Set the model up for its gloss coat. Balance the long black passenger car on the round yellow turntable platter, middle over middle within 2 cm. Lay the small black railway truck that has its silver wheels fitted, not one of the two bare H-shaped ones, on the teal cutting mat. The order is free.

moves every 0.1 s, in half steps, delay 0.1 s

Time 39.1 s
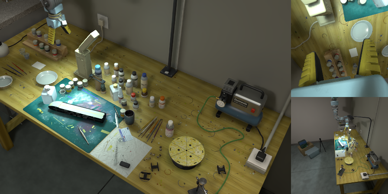C545 R391740596500600500444500417092e342683622

hold
B503500494
B509500479
B517500461
B522501450
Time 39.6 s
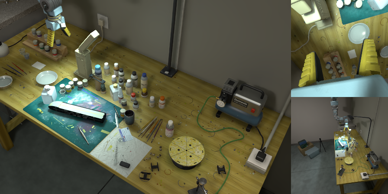C545 R392740588500600500440500420092e343683618

B522502450
B518502459
B510501476
B506501491
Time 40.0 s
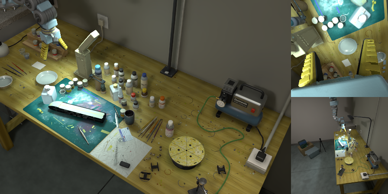C545 R391740561500600500430500429092e346683597

B513502495
B527505489
B541509482
B551511477
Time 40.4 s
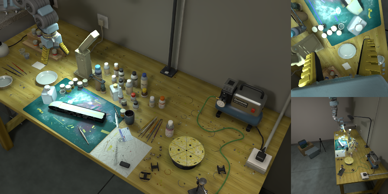C545 R396740552500600500428500431092e351683590

B555512475
B555513475
B550513477
B541512481
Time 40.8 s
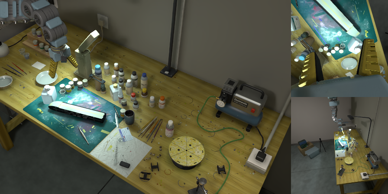C545 R410740527500600500423500437092e368683569

B528509487
B514504493
hold
hold
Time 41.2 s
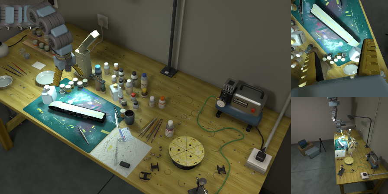C545 R416740516500600500420500439092e377683556

hold
hold
hold
R500502500500500500488
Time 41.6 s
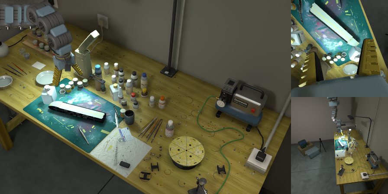C545 R416740517500600500421500439092e377683557

R502512499500494500500
R502528499500488500500e500524500
R503552501500480500500
R506570499500472500500e495556496
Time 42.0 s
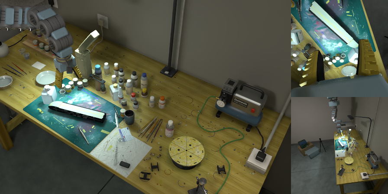C545 R417745516500600500425500434080e377686556

R505582497500468500500
R506582499499466498500
R504584500499464498500
R502586504499464498500
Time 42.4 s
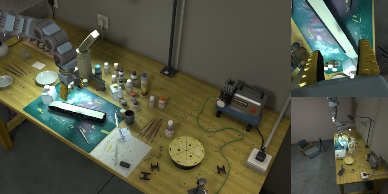C545 R418762516499600500443500418080e376697553

R500584500499466498500
R502578504501468497500e481526476
R501558502501476497500
R501536502501484497500
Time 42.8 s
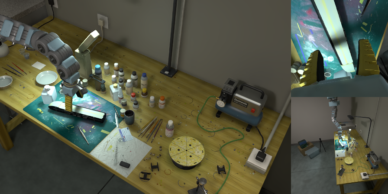C545 R418780516499600500465500406080e372705548

R502518504
hold
hold
hold
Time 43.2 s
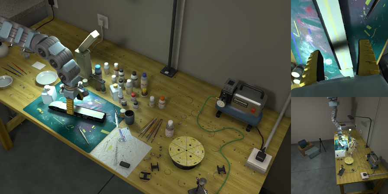C545 R418783516500600500470500405080e371706546

R500512500499500498500
R500524500
R497534499
R498540501
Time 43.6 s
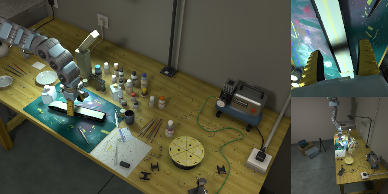C545 R418787516500600500469500405080e371708546

R501536502
R502524499
R499512498
hold
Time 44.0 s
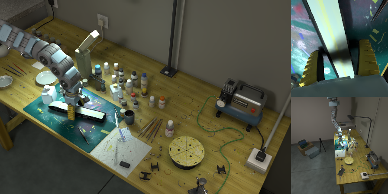C545 R418794516500600500470500405080e370710542

hold
R501500502500500500466
hold
R500500500
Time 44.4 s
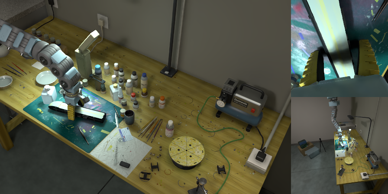C545 R418794516500600500470500405075e370710542

hold
hold
hold
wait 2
R500486500
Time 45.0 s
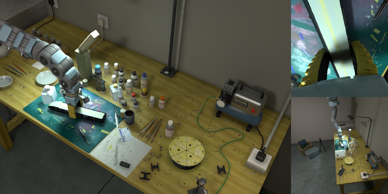C545 R418794516500600500470500405050e370710542

R500470500
R501446502
R501422497
R503418501501496502500
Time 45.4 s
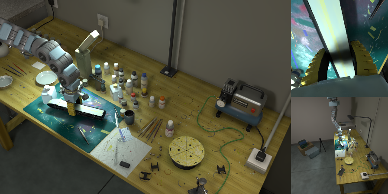C545 R418787516501600500470500405050e370709546

R501426502499492503500
R503434505499480503500
R508444511499470503500e517476520
R513456525499466503500
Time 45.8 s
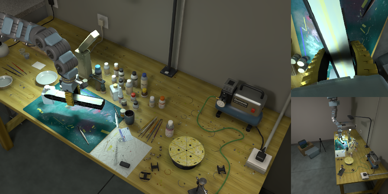C545 R418771517501600500477500403050e373701552

R519468535500466500500
R519482535500470500500e513496529
R512492527500478500500e511504521
R508496516500488500500
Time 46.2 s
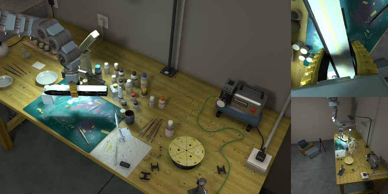C545 R421764523500600500502500400050e376698558

hold
hold
hold
R500500500
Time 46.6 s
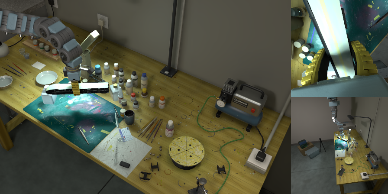C545 R422763525500600500507500400050e376698559

B503501500
B509503500
B517506500
B524508500
B531510500
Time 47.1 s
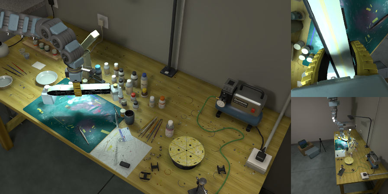C545 R425764523500600500507500400050e380699557

B537513500
B542515500
B547515500
B552517500
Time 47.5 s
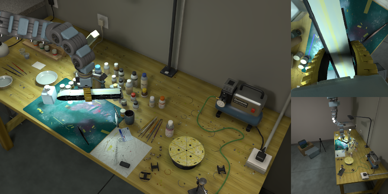C545 R439763514500600500507500400050e394698548

B556519500
B559520500
B562521500
B565521500
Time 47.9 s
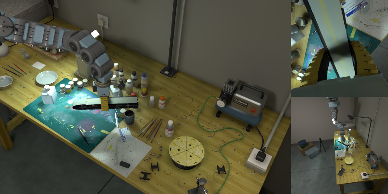C545 R461763499500600500507500400050e415698534

B566522500
B566523500
B566522501
B566521500
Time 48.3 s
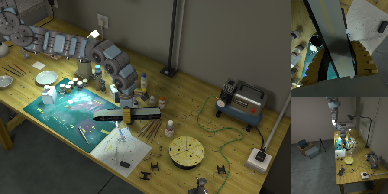C545 R486763482500600500507500400050e441698516

B564521500
B561521500
B559520500
B556518500
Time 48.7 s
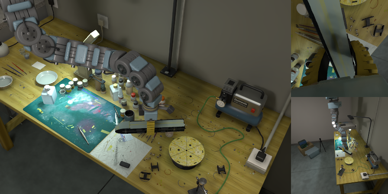C545 R511763465500600500507500400050e466698499

B551517500
B546516500
B541514500
B535511500
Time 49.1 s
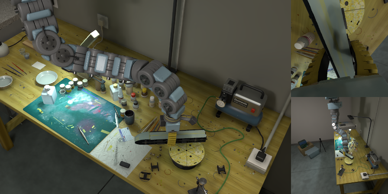C545 R532763451500600500507500400050e486698486

B529509500
B522508500
B515506500
B509503500
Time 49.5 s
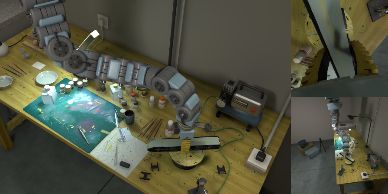C545 R543763443500600500507500400050e498698478

hold
hold
hold
hold
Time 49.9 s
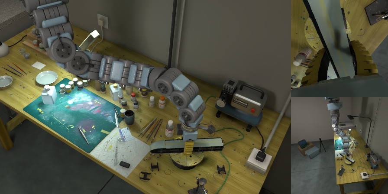C545 R545763442500600500507500400050e500698476

hold
R504500507500490500500
R507502517500478500500
R509502522500472500500
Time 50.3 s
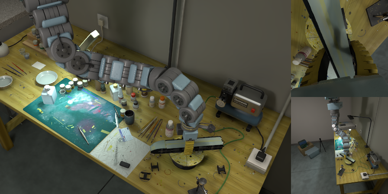C545 R546764443500600500512500401050e500698477

R510504524500468500500
R509506522500468500500e506508515
R508510520500470500500
R508520519500478500500
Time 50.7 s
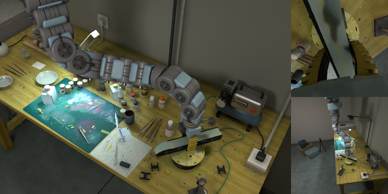C545 R548765448500600500536500407050e500699480

R506532515500488500500
R503544510
R504550503
R501540497
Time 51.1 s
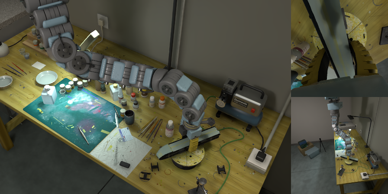C545 R549773451499600500543500410050e500702480

R500528500
R500520500
R502516499
hold
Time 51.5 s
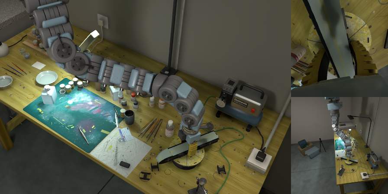C545 R549780451500600500543500410050e499706478

R499502498
hold
hold
R498502501501498502510
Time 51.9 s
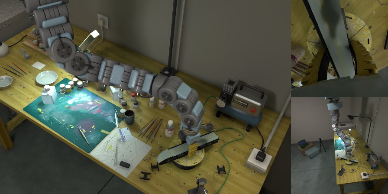C545 R549780451500600500543500410050e499707478

R498502501501498502508
R500502500500500500500
hold
hold
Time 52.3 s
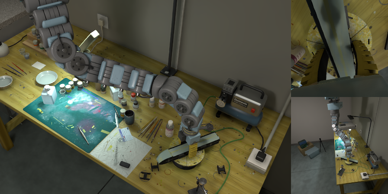C545 R549781451500600500544500410059e499707477

hold
R500486500500500500511
R500470500
R500458500
R502452499501498502500
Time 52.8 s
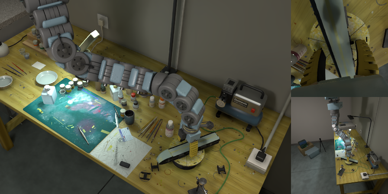C545 R549776451500600500543500410070e499705479

R503458501501486502500
R503470501498474501500
R500480504498466501500
R503482505500464500500
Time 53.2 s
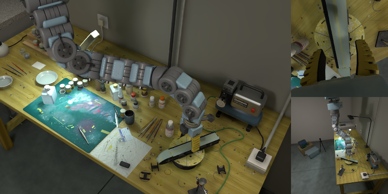C545 R549768451500600500555500417070e500701481

R506484508501466502500
R507486512501466502500e508496507
R507488514500466500500
R508494519500466500500
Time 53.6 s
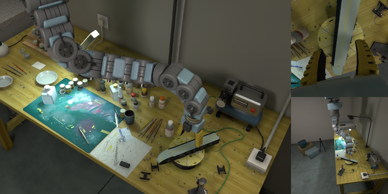C545 R550764453500600500576500435070e501699482

R508498519501468502500
R507500517500472500500
R504500507500484500500
R499500503500494500500
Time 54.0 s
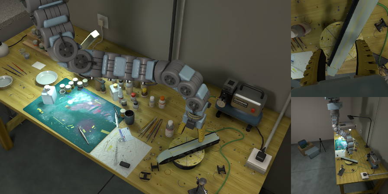C545 R552764457500600500588500453070e502698484

Re504510507
hold
hold
hold
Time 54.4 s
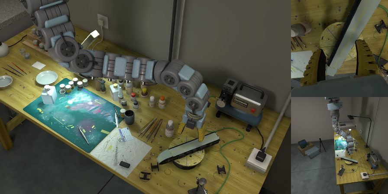C545 R552764457500600500589500454070e502699485

B508502500
B521507500
B536512500
B546515500
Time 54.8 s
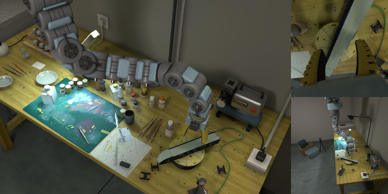C545 R557764454500600500589500454070e506699483

B551518500
B552518500
B547515500
B537512500
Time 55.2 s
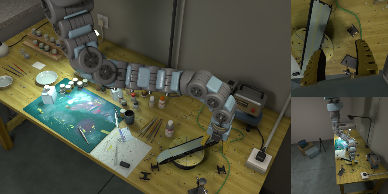C545 R577764440500600500589500454070e525699470

B524508500
B510503500
hold
hold
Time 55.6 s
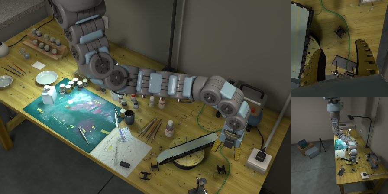C545 R585764435500600500589500454070e535699462

hold
hold
hold
R503510505500494500470
R505524509500486500500
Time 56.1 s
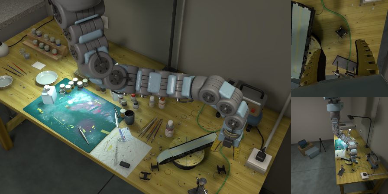C545 R584764435500600500589500454070e535699463

R507538512500476500500
R508548511502470499500
R510554511501468497500
R507556510499466498500
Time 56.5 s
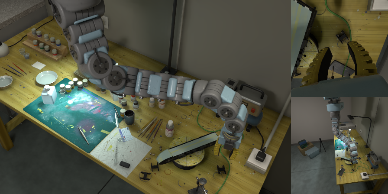C545 R586772437499600500595501470041e534702461

R505554506501466497500
R505552502501468497500
R504540498499474498500
R502528499501482497500
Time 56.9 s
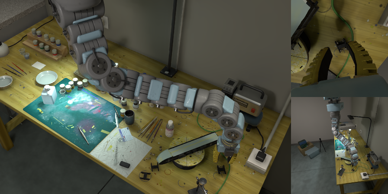C545 R586785439499600500600501494041e534706456

R500514500501490497500
hold
hold
hold
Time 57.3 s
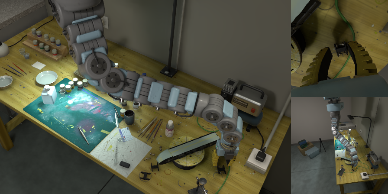C545 R587788439500600500600500503041e534707454

R500508500
R501518502500502500500
R500524500
R503526501
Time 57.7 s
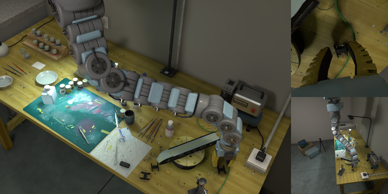C545 R587790439500600500600500503041e534708453

R499524498
R501518497
hold
hold
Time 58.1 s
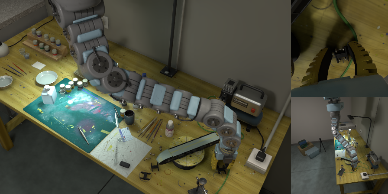C545 R587796439500600500600500502041e535709450

hold
R498500501500500500485
hold
hold
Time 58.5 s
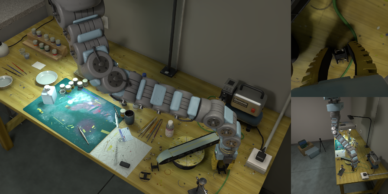C545 R587796439500600500600500502040e535709450

R500502500
hold
hold
hold
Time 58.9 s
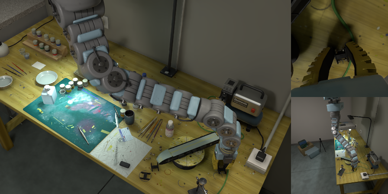C545 R587796439500600500600500502029e535709450

R500492500
R500478500
R503458501
R502440499
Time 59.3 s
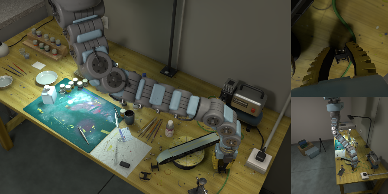C545 R587793439500600500600500502029e534708451

R500424500
R500416500e502466535
R500420500e511472535
R500430500e512478532
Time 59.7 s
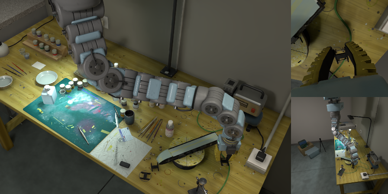C545 R587777439501600500600499502029e533702458

R500450500e512482519
R500470500e511490508
R501488502
hold
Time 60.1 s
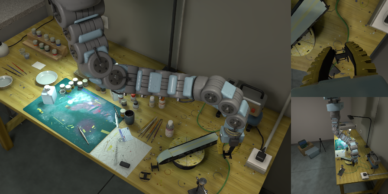C545 R587766439501600500600499502029e535699463

hold
hold
B499500500
B496499500
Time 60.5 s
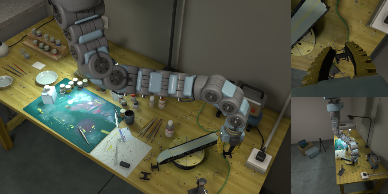C545 R587765439500600500600500502029e535699464

B491497499
B485495498
B478493497
B472490496
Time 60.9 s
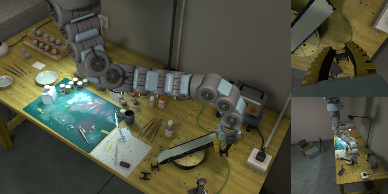C545 R582765441500600500600500502029e532699466

B467488495
B461487495
B456485495
B452483494
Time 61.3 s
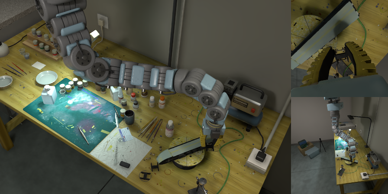C545 R568765449500600500600500501029e519699473

B448482493
B444480493
R500500500 B441478492
B439477492
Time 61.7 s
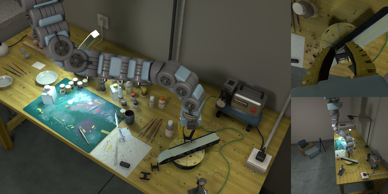C545 R545765459500600500600500498029e498699484

B437476492
B435475491
B434474491
B434473491
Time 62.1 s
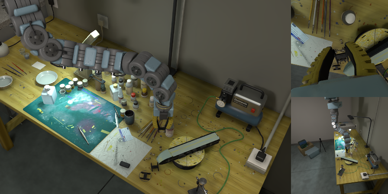C545 R518765472500600500600500496029e472699498

B435473491
B435473491
B437473492
B439473492
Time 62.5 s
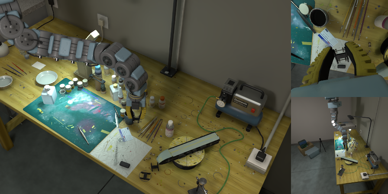C545 R490765486500600500600500493029e445699513

B442474492
B445475493
B449476493
B453478493
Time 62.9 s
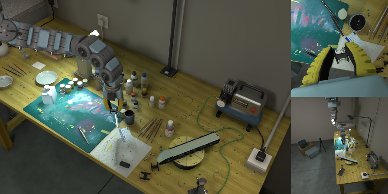C545 R465765498500600500600500491029e420699527

B457480494
B462481495
B467484496
B472487496
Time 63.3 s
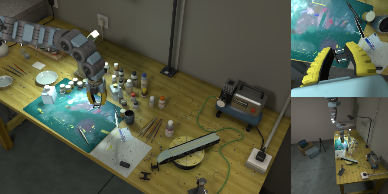C545 R446765507500600500599500489029e401699537

B478489497
B484492498
B489495499
hold
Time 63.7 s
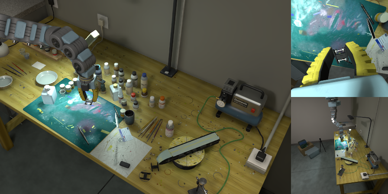C545 R438765512500600500599500488029e391699543

hold
hold
hold
hold
R500512500
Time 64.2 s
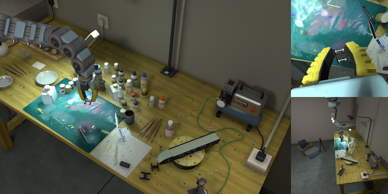C545 R437765512500600500599500488029e390699543

R500528500
R500554500
R500576500
R498586501
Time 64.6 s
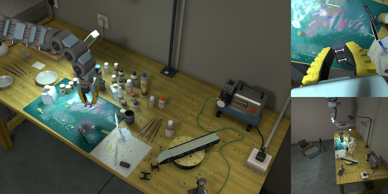C545 R438772512500600500599500488029e389702541

R500584500
R499568498
R499548503
R501532502
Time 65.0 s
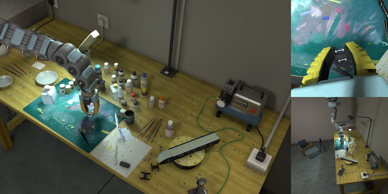C545 R437790512499600500599501488029e388709534

R501522502
R501510497
hold
hold
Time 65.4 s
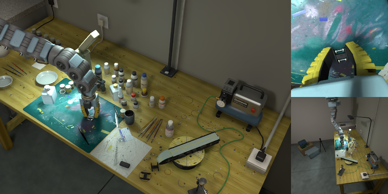C545 R437795512500600500599500488029e387710532

hold
hold
hold
R500500500500500500508
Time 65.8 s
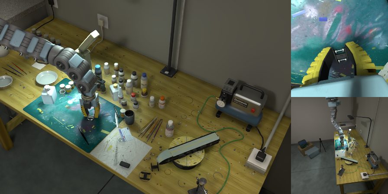C545 R437795512500600500599500488029e387710532

hold
hold
hold
R500494500500500500519
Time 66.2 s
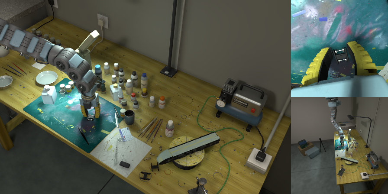C545 R437795512500600500599500488038e387711532

R500484500
R502466499
R500442500
R500430504
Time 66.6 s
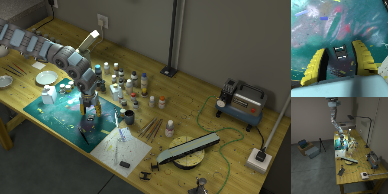C545 R437791511500600500599500488057e387709534

R499428503
R502436499
R501456502
R500478504
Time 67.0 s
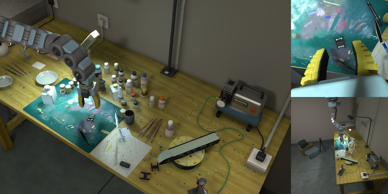C545 R437775511501600500599499488057e388703541

hold
hold
hold
hold
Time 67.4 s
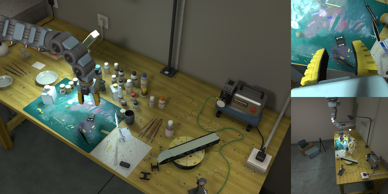C545 R437773512500600500599500488057e389702542

hold
hold
hold
hold
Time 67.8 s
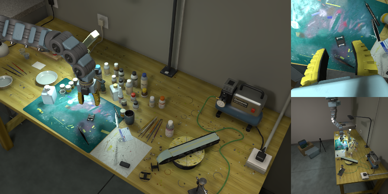C545 R437773512500600500599500488057e389702542

hold
hold
hold
hold
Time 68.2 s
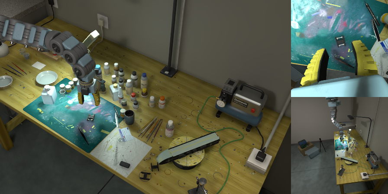C545 R437773512500600500599500488057e389702541

done
